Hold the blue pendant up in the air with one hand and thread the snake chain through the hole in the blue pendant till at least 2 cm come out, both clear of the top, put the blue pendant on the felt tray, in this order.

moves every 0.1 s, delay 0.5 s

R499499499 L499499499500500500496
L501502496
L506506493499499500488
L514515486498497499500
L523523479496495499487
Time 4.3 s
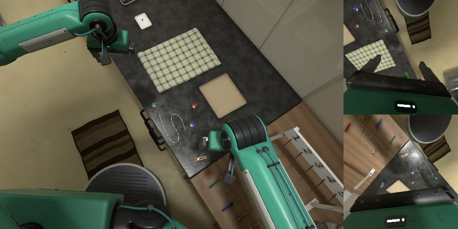C573 R539668272500600500400500505110e563600183 L456660344501600500400501505110e368626319

L529529474495494499500
L533533471494494499486
L533534470495494499500
L533534470495494499487
L533534469494493499500
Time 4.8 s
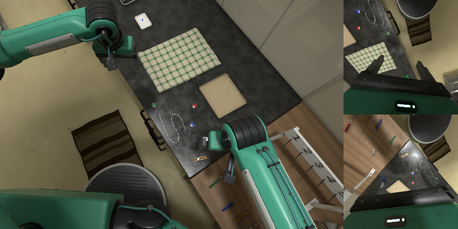C573 R539668272500600500400500505110e563600183 L462665339501600497400501501081e372629320

L533533470494493499487
L533534470494494499500
L534534470495494499486
L532534471495494500500
L530536473495494500496
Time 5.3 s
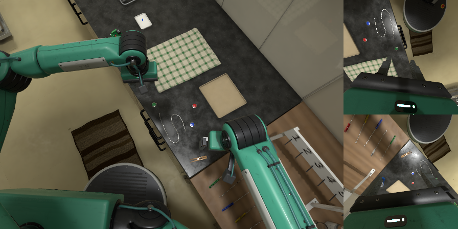C573 R539668272500600500400500505110e563600184 L480684325503599487401502489054e386640320

L523538479496496499500
L514541486497497499500
L506535493
L501525497
L499513499
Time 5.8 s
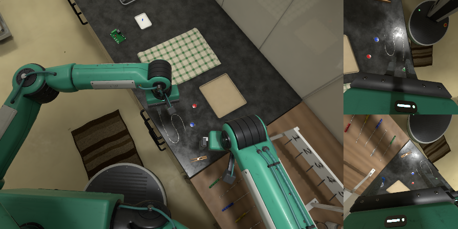C573 R539668272500600500400500505110e563600184 L498702310505597477402500478022e402652316

L499505500501500500497
L499500499501500500497
L499498499500500500497
hold
hold
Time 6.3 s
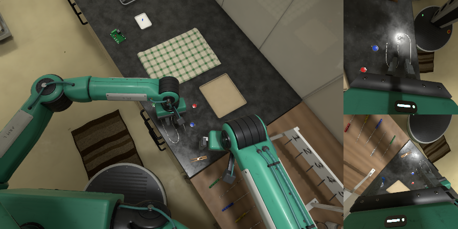C573 R539668272500600499400500505110e563600184 L502718307506596474403500476022e405661314

hold
hold
hold
hold
L498499498
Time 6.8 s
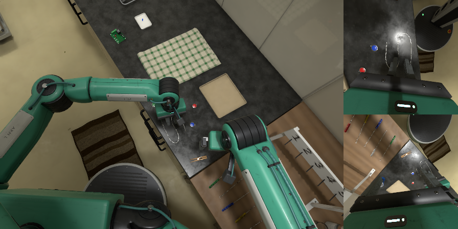C573 R539668272500600500400500505110e563600184 L502719307506597475403500476019e406661314

L498498498
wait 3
L500505499500500500495
L502511500500500500494
L502512500
L501510500
L500509499
L499508499
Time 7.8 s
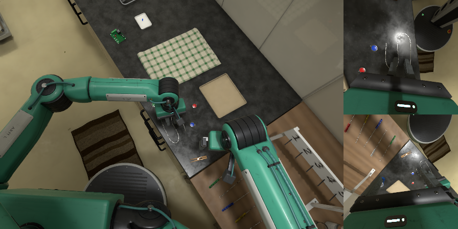C573 R539668272500600500400500505110e563600184 L502718307506597475403500476019e405662314

L499505499
L499501500501499500500
hold
hold
L499500499
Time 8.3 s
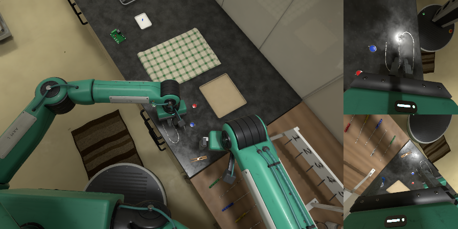C573 R539668272500600500400500505110e563600184 L503725307506597475403500476013e407665313

L498501499
hold
hold
hold
L499501499500500500487
L499500499
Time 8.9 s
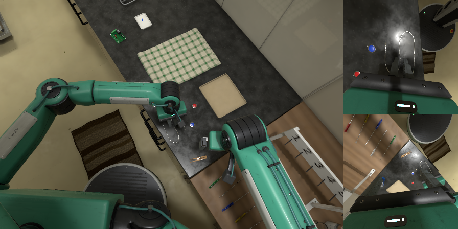C573 R539668272500600500400500505110e563600184 L503726307506597475403500475013e407665313

hold
hold
hold
hold
hold
L498500499
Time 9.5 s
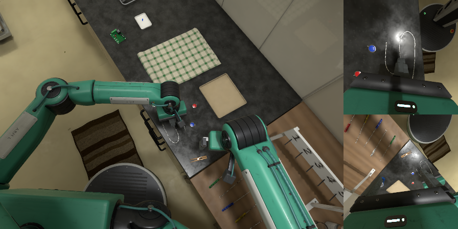C573 R539668272500600500400500505110e563600184 L503726307507597475403500475000e407665313

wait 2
L499496499
L499490499
L499482498501499500500
R498499499500499500496 L499476498502498499500
R497503503500495501500 L499468499503497499500
R494509508501489502485 L498462501503496499500
R491518516502480503500 L498456504504495499500
R488525522502471504487 L497451506505494498500
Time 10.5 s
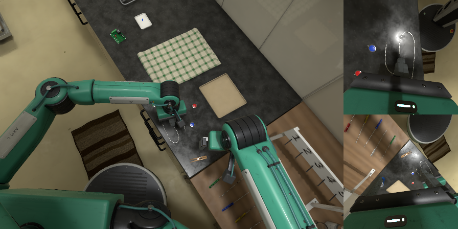C573 R539668272500600499400500505110e563600184 L503723307507597475403500475000e406663313

R486530527503466505500 L495448510505493498500
R485532528504464505488e529542541 L493447514506493498500
R484532528505463505500e526547540 L492447517506492497500
R484531527505464505487e522550539 L490449520507492497500
R486529526506467505500e514540535 L490454522506492497500
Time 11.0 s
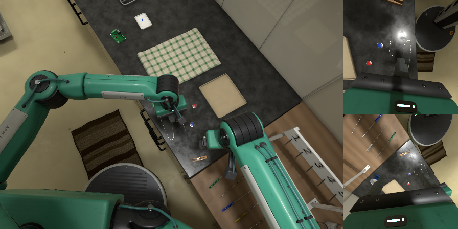C573 R536673277496600500401497483085e572608193 L502704308510598482405504468000e403650315

R487527524506470504500e505513530 L490457522506492497500
R488527523507471504485e497487528 L489459522506492497500
R487531524508470504500e495484531 L488457524507492497500
R487535523508472503495e496493534 L488456527507492496500
R491539517506480502500e498501530 L488455528507491496500
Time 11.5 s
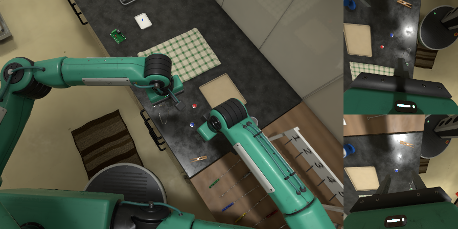C573 R529690292486599501433491426056e584631213 L499677317516599495411512456000e397634315

R495538509504488502500e498502523 L488452530507491495500
R498530503e499501514 L487450529507491495500
R498517500e499501509 L486452528507491495500
R499506499 L486452528507491494500
R499501499 L487455528506491494500
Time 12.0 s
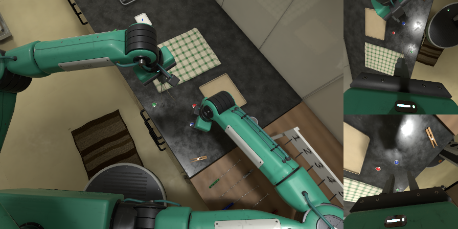C573 R523707305478597503479498402036e582627229 L493655330522597509419523445000e391621314

L489461524506493495500
L491466520505494496500
L492471516504495496500
L494478512503496497500
L495484509503497498500
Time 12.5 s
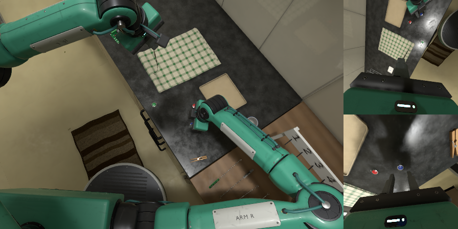C573 R522719306476597503486500401036e582628233 L487630346528593524432537437000e386610310

L496490505502498499500
L497495501
hold
hold
hold
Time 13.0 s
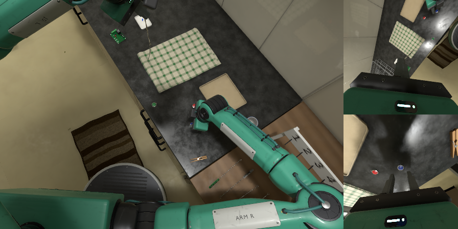C573 R522719306476597503486500401036e582628233 L483616355531589533441545433000e386605307

hold
R498498498
hold
hold
hold
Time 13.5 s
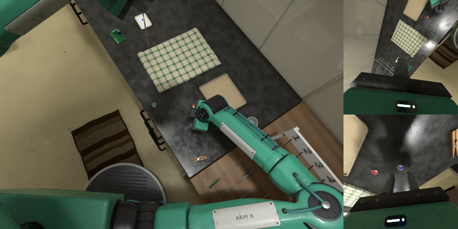C573 R522719306476597503486500401036e582628233 L482614356531588535442547433000e386604307

hold
hold
hold
R499498499
hold
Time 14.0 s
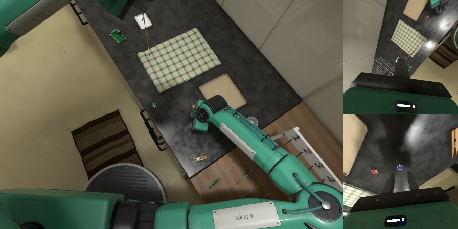C573 R522719306476597503486500401036e582628233 L482614356531588535442547433000e386604307

hold
hold
hold
hold
hold
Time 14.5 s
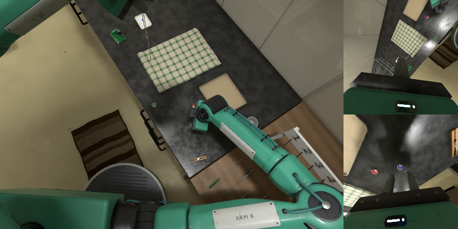C573 R522718306476597503486500401036e582628233 L482614356531588535442547433000e386604307

hold
hold
hold
hold
hold
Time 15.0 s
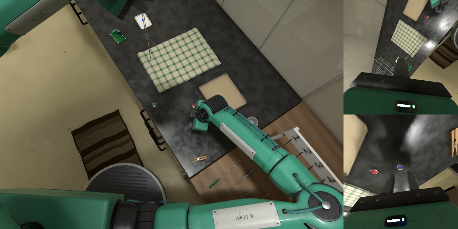C573 R522718306476597503486500401036e582628233 L482614356531588535442547433000e386604307

hold
hold
hold
hold
hold
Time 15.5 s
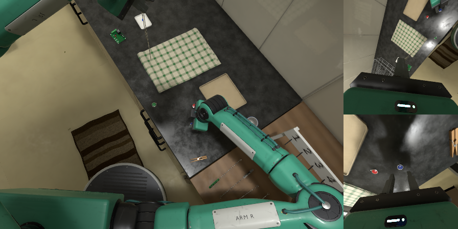C573 R522718306476597503486500401036e582628233 L482614356531588535442547433000e386604307

hold
hold
hold
hold
hold
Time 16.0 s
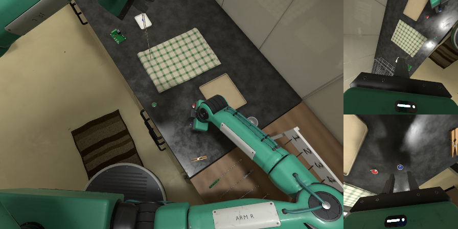C573 R522718306476597503486500401036e582628233 L482614356531588535442547433000e386604307

hold
hold
hold
hold
hold
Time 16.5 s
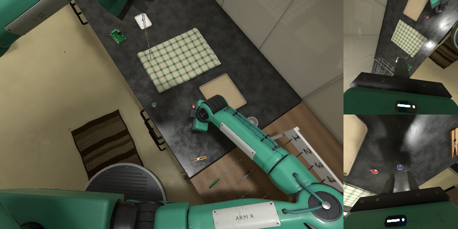C573 R522718306476597503486500401036e582628233 L482614356531588535442547433000e386604307

R500504498500500500495
R501508497500499499492
R501511497
R501511498
R500510499
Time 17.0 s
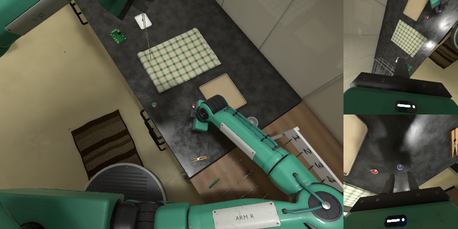C573 R522718306476597503486500401036e582628233 L482614356531588535442547433000e386604307

R500508499
R499506499
R499505499
R499503499
hold
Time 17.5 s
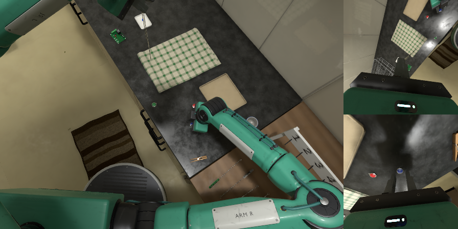C573 R523724306477597503487500401028e582629235 L482614356531588535442547433000e386604307

hold
hold
hold
hold
hold
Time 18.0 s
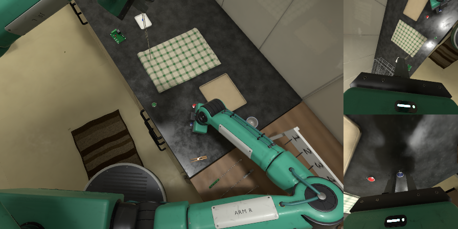C573 R523726306477597503486500401028e581629236 L482614356531588535442547433000e386604307

hold
hold
hold
hold
hold
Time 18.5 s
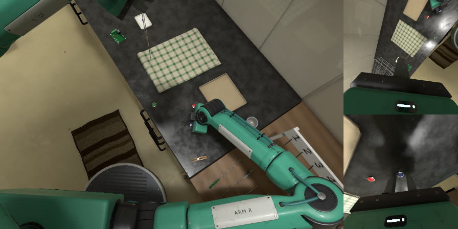C573 R523726306477597503486500401028e581629236 L482614356531588535442547433000e386604307

R499501499501500500494
R499500499
R499499500
R499499500500500500494
hold
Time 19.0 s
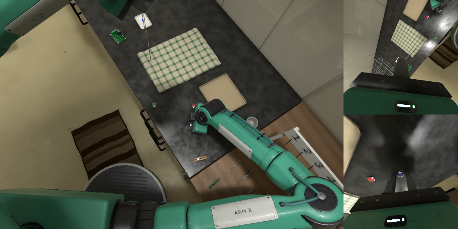C573 R523726306477597503486500401028e581629236 L482614356531588535442547433000e386604307

hold
hold
hold
hold
hold
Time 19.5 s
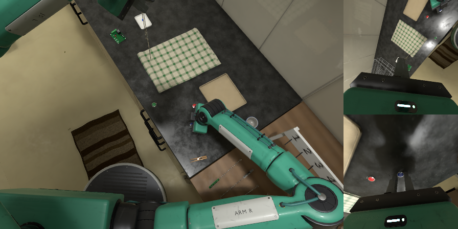C573 R523726306477597503486500401019e582629236 L482614357531588535442547433000e386604307

hold
hold
hold
hold
hold
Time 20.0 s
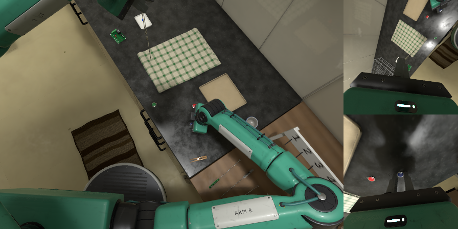C573 R523726306477597503486500401019e582629235 L482614356531588535442547433000e386604307

hold
hold
hold
hold
hold
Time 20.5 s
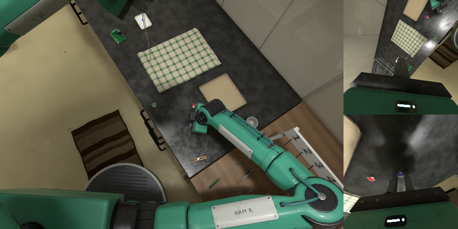C573 R523726306477597504486500401019e582629235 L482614356531588535442547433000e386604307

hold
R499492499
R498483500501500501500
R492470505506498503500
R485464510512495505500
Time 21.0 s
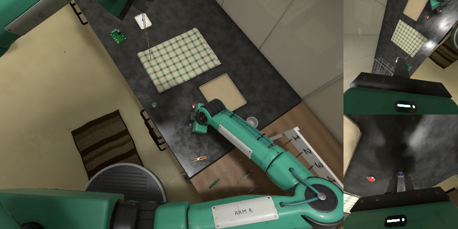C573 R523726306477597503486500401019e582629235 L482614356531588535442547433000e386604307

R477467516518493507500
R472475522523492509500
R470481524525491508500
R469482525527491508500
R469482524527492507500
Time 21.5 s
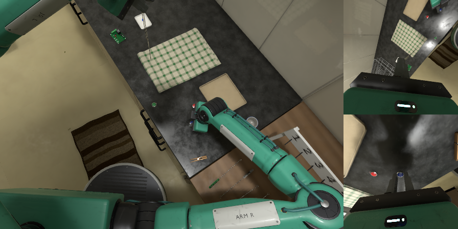C573 R521718308474596509488506401019e583631229 L482614357531588535442547433000e386604307

R471481523527494506500
R472481523527495504500
R473483520526495503500
R475484517523496503500
R478486514520497502500
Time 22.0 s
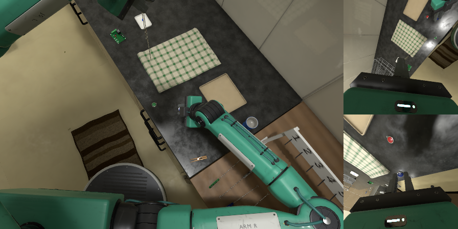C573 R506706319457581541499545411019e585639226 L482614357531588535442547433000e386604307

R481487513519498502500 L499499498
R483488513518499501500e500521514
R485489512516500501500e498511517
R485489510515500501500e497502518
R485489510515500501500e495495522
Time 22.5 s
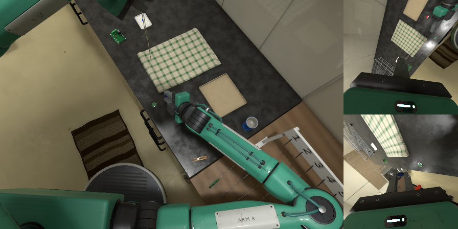C573 R494698330448556565502577436019e585639231 L482614357531588535442547433000e386604307

R483487513517500500500e491489531
R479482518521501499500e485482544
R477480522523501500500e480481551
R481481526519501501500e477481548
R489485526512501500500e478480538
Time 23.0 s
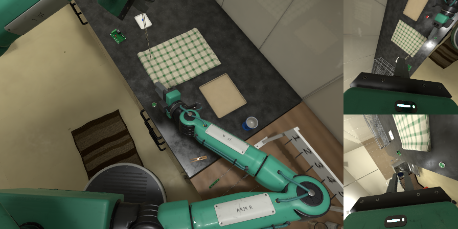C573 R485692337446530578501593464019e584646241 L482614356531588535442547433000e386604307

R496489521506501500500e484480524
R499492514e488483515
R500496506
hold
hold
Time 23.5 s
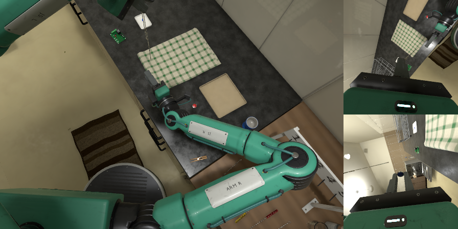C573 R476685347446504584500600495019e576638259 L482614357531588535442547433000e386604307

hold
hold
hold
hold
hold
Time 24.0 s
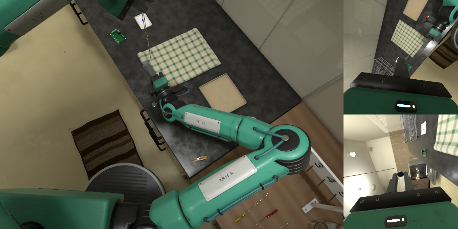C573 R475682354447500585500600500019e571631266 L482614356531588535442547433000e386604306

hold
hold
R499499500
hold
R499499499
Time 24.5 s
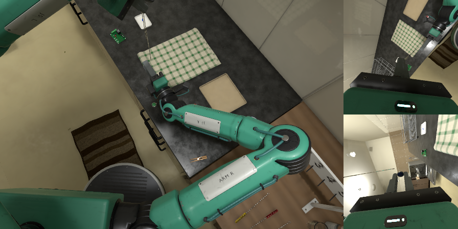C573 R475682354447500585500600500019e571631266 L482614356531588535442547433000e386604307

hold
hold
hold
hold
hold
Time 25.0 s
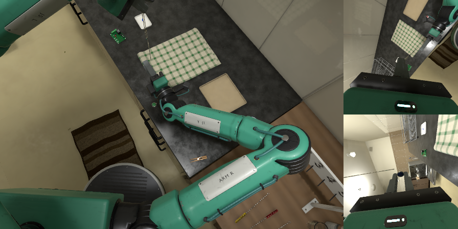C573 R475682354447500585500600500019e571631266 L482614356531588535442547433000e386604307

hold
hold
hold
hold
hold
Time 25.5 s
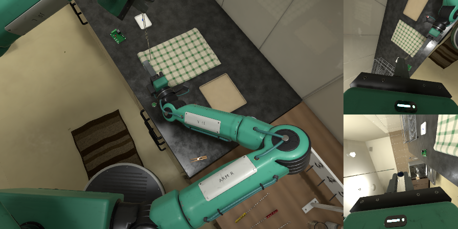C573 R475682354447500585500600500019e571631266 L482614356531588535442547433000e386604307

hold
hold
hold
hold
hold
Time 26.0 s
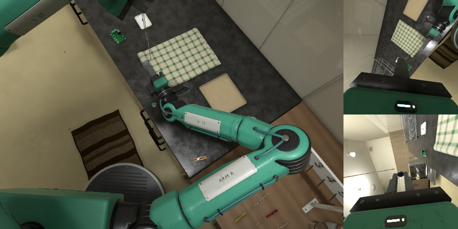C573 R475682354447500585500600500019e571631266 L482614356531588535442547433000e386604307

hold
hold
hold
hold
hold
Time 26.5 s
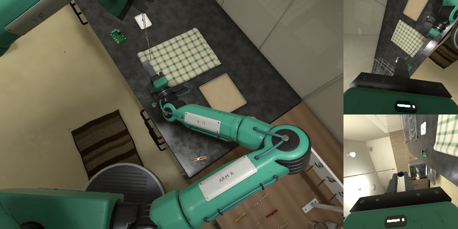C573 R475682354447500585500600500019e571631266 L482614356531588535442547433000e386604307

hold
hold
hold
hold
hold
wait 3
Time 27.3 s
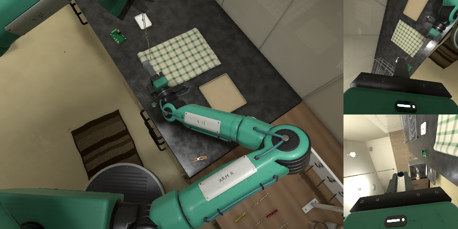C573 R475682354447500585500600500019e571631266 L482614356531588535442547433000e386604307

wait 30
R500498500e498496502
R502497501e497493502
R502495502e497491501
R502495502e497491501
R501494501e496490501
R500495499e496491502
Re497495502
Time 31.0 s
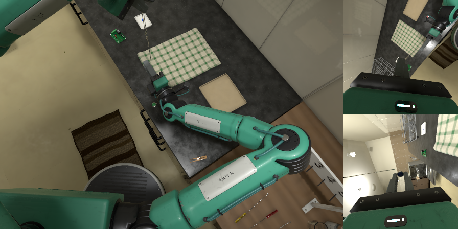C573 R476681354447500585500600500019e570630266 L482614356531588535442547433000e386604307

hold
hold
hold
hold
hold
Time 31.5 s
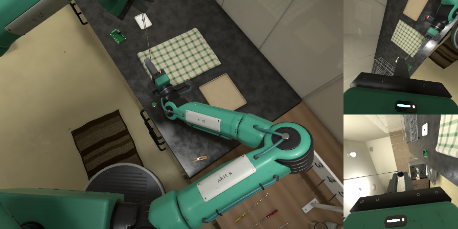C573 R477680355447500585500600500019e569625266 L482614356531588535442547433000e386604307

hold
hold
hold
hold
hold
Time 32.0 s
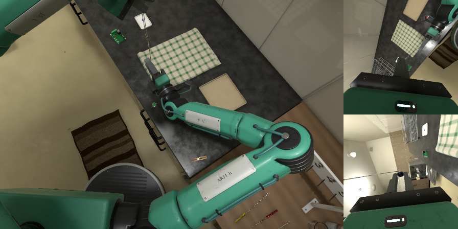C573 R477680355447500585500600500019e569625266 L482614356531588535442547433000e386604307

hold
hold
hold
hold
hold
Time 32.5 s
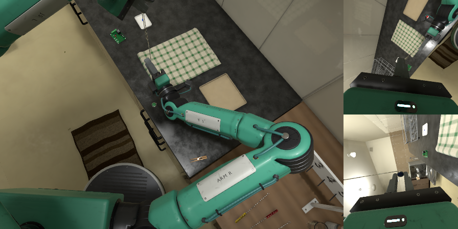C573 R477680355447500585500600500019e569625266 L482614356531588535442547433000e386604307

hold
hold
hold
hold
R499497500e498496502
R499496500e495492503
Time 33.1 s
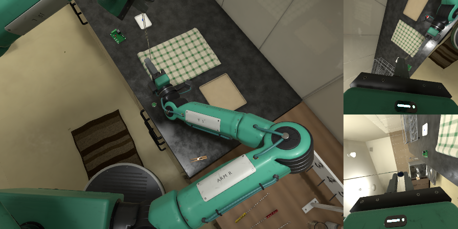C573 R477680355447500585500600500019e569625266 L482614356531588535442547433000e386604307

R498495499e495491503
R498496499e495491503
R499495499e496493502
R499494499
R499493499
R499493499
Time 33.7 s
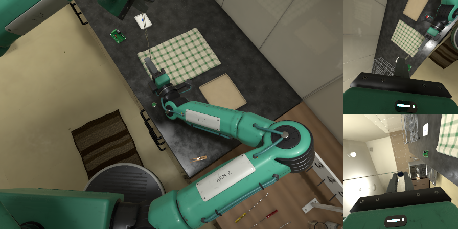C573 R477679355447500585500600500019e567623267 L482614356531588535442547433000e386604307

R499495499
hold
hold
hold
hold
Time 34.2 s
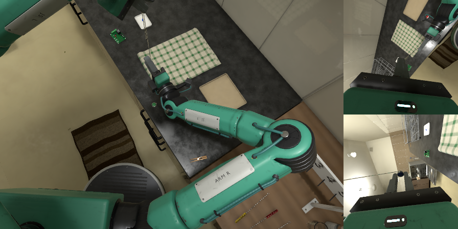C573 R477676355447500585500600500019e567620266 L482614356531588535442547433000e386604307

hold
hold
hold
hold
hold
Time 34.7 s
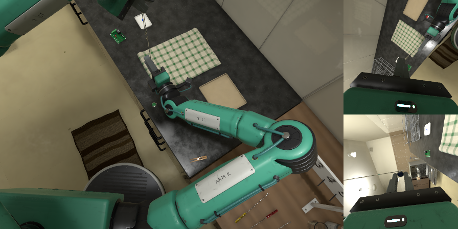C573 R477676355447500585500600500019e567620266 L482614356531588535442547433000e386604307

hold
hold
hold
hold
hold
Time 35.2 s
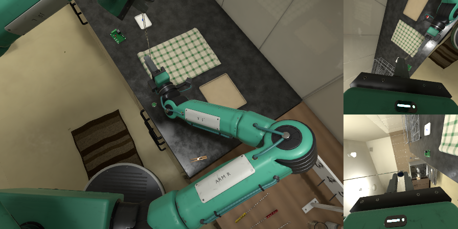C573 R477676355447500585500600500019e567620266 L482614356531588535442547433000e386604307

hold
hold
hold
hold
hold
hold
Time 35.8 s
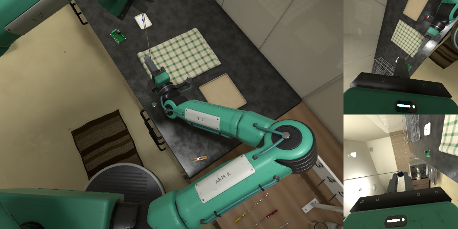C573 R477676355447500585500600500019e567620266 L482614356531588535442547433000e386604307

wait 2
R499497499 L498504499499501499500
R499496499 L498510499497501499500
R498493499 L497519500494502498500
R498491499 L496527501491504497500
R499489499 L495533503487506496500
R499488499 L494535503484508495500
R499488499 L494534504480510494500
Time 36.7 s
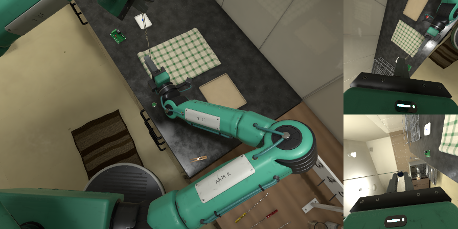C573 R477675355447500585500600500019e567619266 L482615356532589534442546433000e385605308

R499488498 L493534505477511494500
R499488499 L492535506475512493500
R499490499 L492534505475511493500
R498492499 L491534506478510494500
R498494498 L490533506481509495500
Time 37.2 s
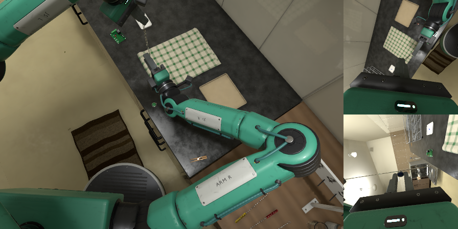C573 R477671355447500585500600500019e567617263 L481631358540591510438535430000e382620316

L490533507486507496500
L491533506490505497500
R499499499 L494533503493504498500
L497532499495502499500
L502531494497501500500
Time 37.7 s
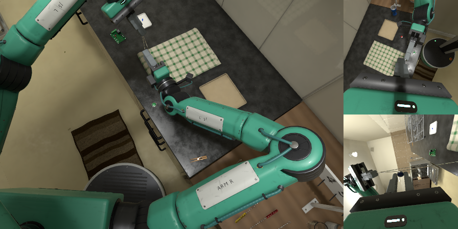C573 R477667356447500585500600500019e567615261 L477650362548580465427514433000e389637318

L504527491
L504520491
L502512493
L500505495
hold
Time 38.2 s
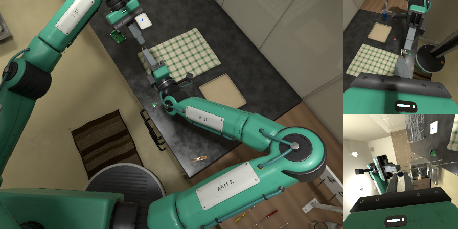C573 R477666355447500585500600500019e567615261 L475668365548571449423507437000e394647318

L498499498500500499500
hold
hold
hold
hold
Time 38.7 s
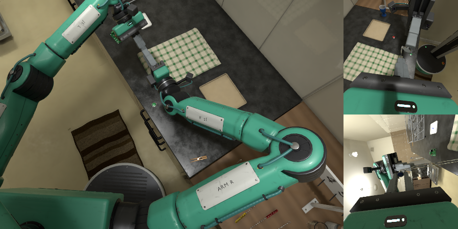C573 R477666355447500585500600500019e567615261 L477675362548571448422507437000e391652320

hold
hold
hold
hold
hold
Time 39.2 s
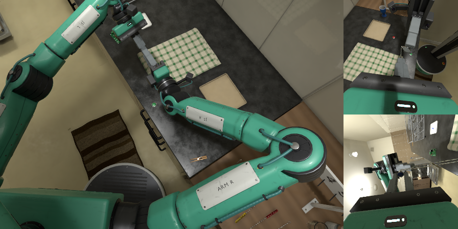C573 R477666355447500585500600500019e567615261 L477675362548571448423507437000e391653320

hold
hold
hold
hold
hold
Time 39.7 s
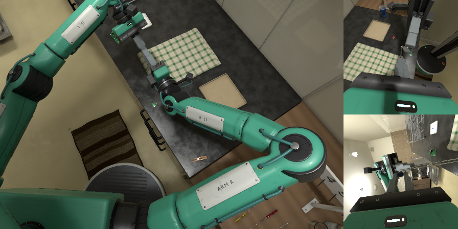C573 R477666355447500585500600500019e567615261 L477675362548571448423507437000e391653320

hold
hold
hold
hold
hold
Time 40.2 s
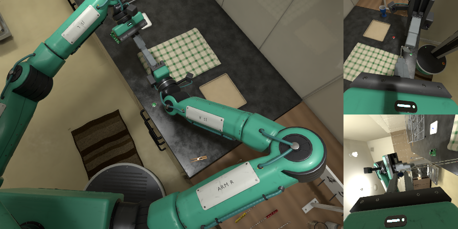C573 R477666355447500585500600500019e567615261 L477675362548571448423507437000e391653320

hold
hold
hold
hold
hold
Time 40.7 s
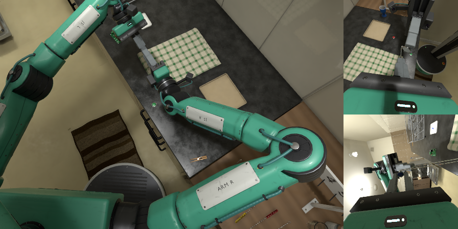C573 R477666355447500585500600500019e567615261 L477675362548571448423507437000e391653320

hold
hold
L498499498500500500516
hold
hold
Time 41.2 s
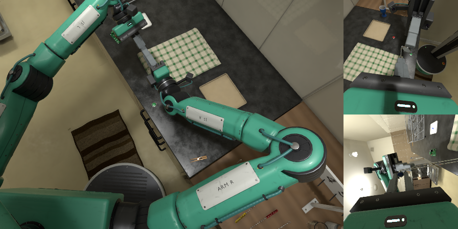C573 R477666355447500585500600500019e567615261 L477675362548571448423507437000e391653320

hold
hold
hold
R501499499499500499500 L497499498
R504499498498499498500 L493497497
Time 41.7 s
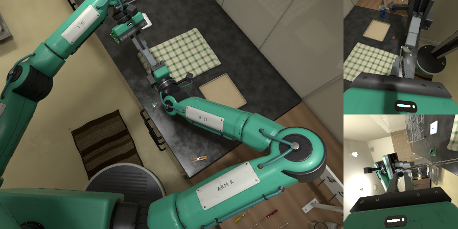C573 R477666355447500585500600500019e567615261 L477675362548571448422507437016e391653320

R508499498496499497500 L485494495
R513499497493499495500 L475491493
R518499497490499492500 L469489492
R523499497488498490500e503486474 L467487492
R529500497486497489500e503486472 L473489493
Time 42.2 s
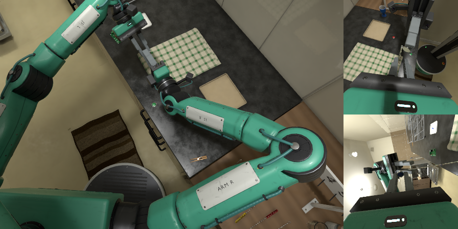C573 R477666355447501585500600499019e567615261 L477675362548571448422507437016e391653320

R536500496483497487500e503488471 L481493495
R540500495481497486500 L490496496
R541500494480497486500
R543500493479496485500
R543500493479496484500
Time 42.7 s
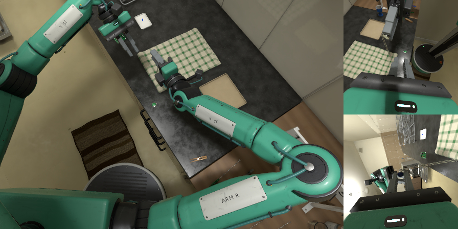C573 R487667355446521581514598484019e570609246 L463671359549571449423508437016e371656324

R543499493479496484500e493490504
R543499492479495485500e491489510
R543499492479495485500e487486516
R544498492479495485500
R543499492479495485500
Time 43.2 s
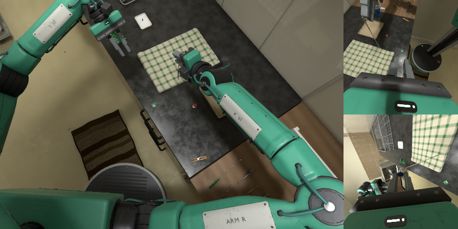C573 R509667352452560564539580454019e571604236 L460669358548571448423507437016e368656324

R542501492479495486500
R537506493481495488500
R533511493483496489500
R527518494485496491500
R522523495487497493500
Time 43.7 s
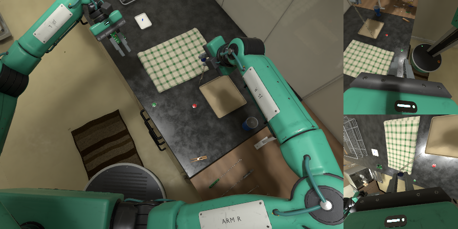C573 R533667349468589532561546435019e565598242 L460669358548571448423507437016e369656324

R516529496490498495500
R511534497493498497500
R506538498495499499500
R503541499497500500500
R500542499498500501500
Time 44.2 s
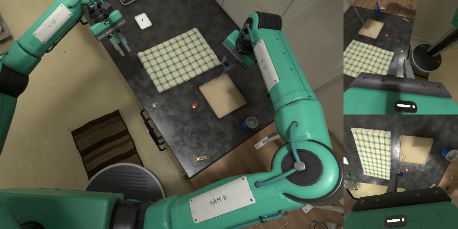C573 R551673346485599501571512431019e558596255 L460669358548571448423507437016e368656324

R498541498498500501500
R497540496498500501500
R497537493499500501500
R497533491499500501500
R496531488498500501500
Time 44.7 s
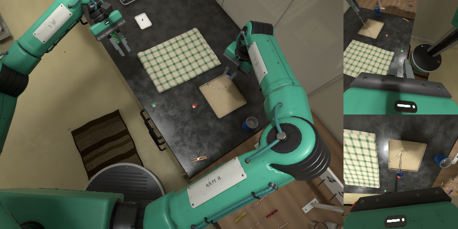C573 R556692345488599489573502432019e558604265 L460669358548571448423507437016e368656324

R495527487498500501500e505516506
R495522487498500501500
R495517487
R495512488
R496509489499500501500
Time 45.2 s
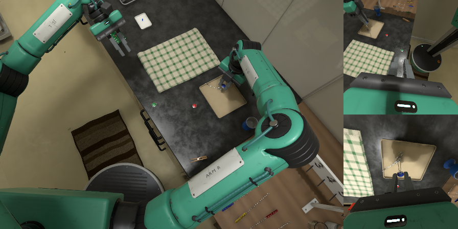C573 R555713342485598486573501432019e560611270 L460669358548571448423507437016e368656324

R497506491
R498504495
R498502497
hold
R499500498
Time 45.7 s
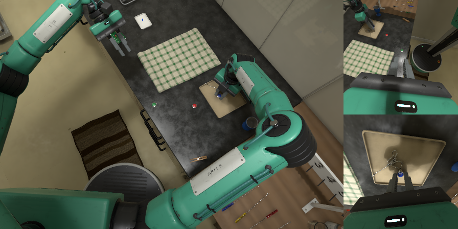C573 R553723336484597483573500432019e562615269 L460669358548571448423507437016e368656324

R499500499
hold
hold
hold
hold
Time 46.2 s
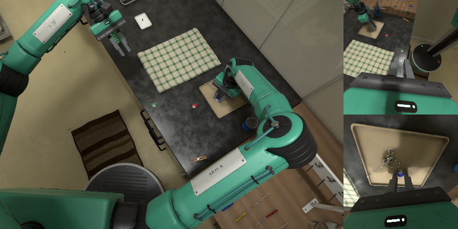C573 R553725335483597482573500432019e563615269 L460669358548571448423507437016e368656324

hold
hold
hold
hold
hold
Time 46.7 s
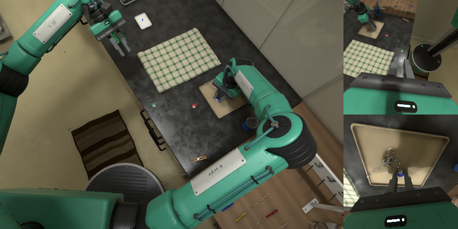C573 R553725335483597482573500432019e563616269 L460669358548571448423507437016e369656324

hold
hold
hold
hold
R499499499500500500510
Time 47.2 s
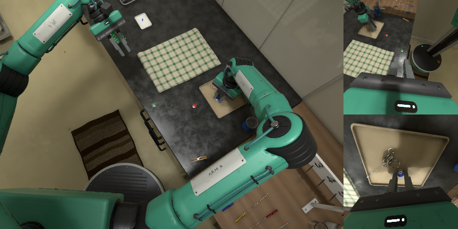C573 R553725335483597482573500432019e563616269 L460669358548571448423507437016e369656324

R499499499500500500508
hold
R499498499
R499493499
R499487499
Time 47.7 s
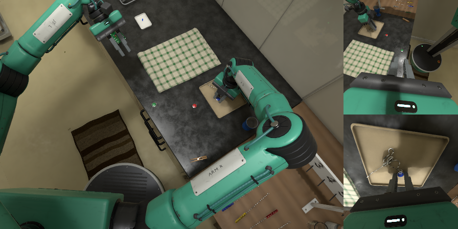C573 R553725335483597482573500432019e563616269 L460669358548571448423507437016e368656324

R498480498
R497473495500500500508
R493468489
R490466484500500499513
R489467481
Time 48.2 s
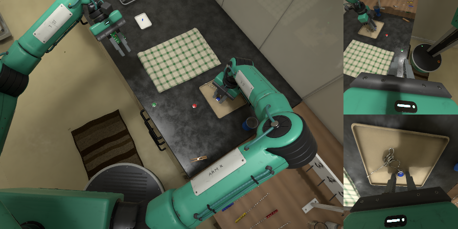C573 R553724335483597482573500432027e563614268 L460669358548571448422507437016e368656324

R488470482500500500500
R491478485
R494486490
R497493495
R498497498500500500503
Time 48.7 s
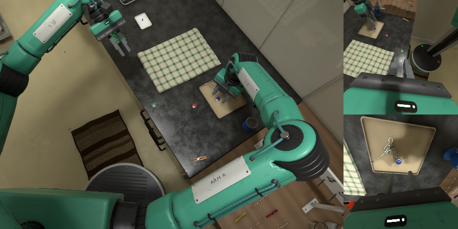C573 R550709330484597482573500432043e563605259 L460669358548571448422507437016e368656324

R499499499
hold
hold
hold
hold
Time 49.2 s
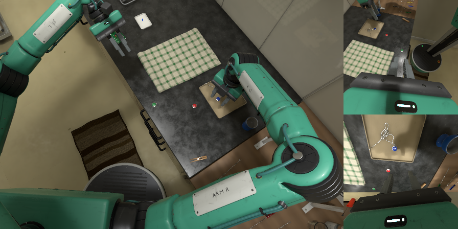C573 R547701325484597482573500432043e563601253 L460669358548571448423507437016e369656324

hold
hold
hold
hold
hold
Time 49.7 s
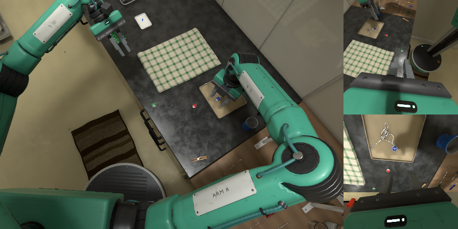C573 R547701325484597482573500432046e563601253 L460669358548571448422507437016e369656324

hold
hold
hold
hold
hold
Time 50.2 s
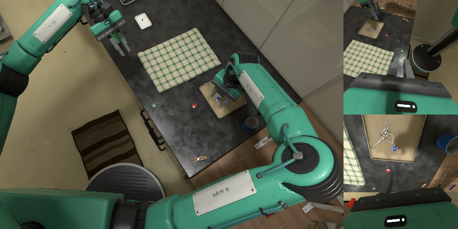C573 R547701325484597482573500432046e563601253 L460669358548571448422507437016e369656324

done
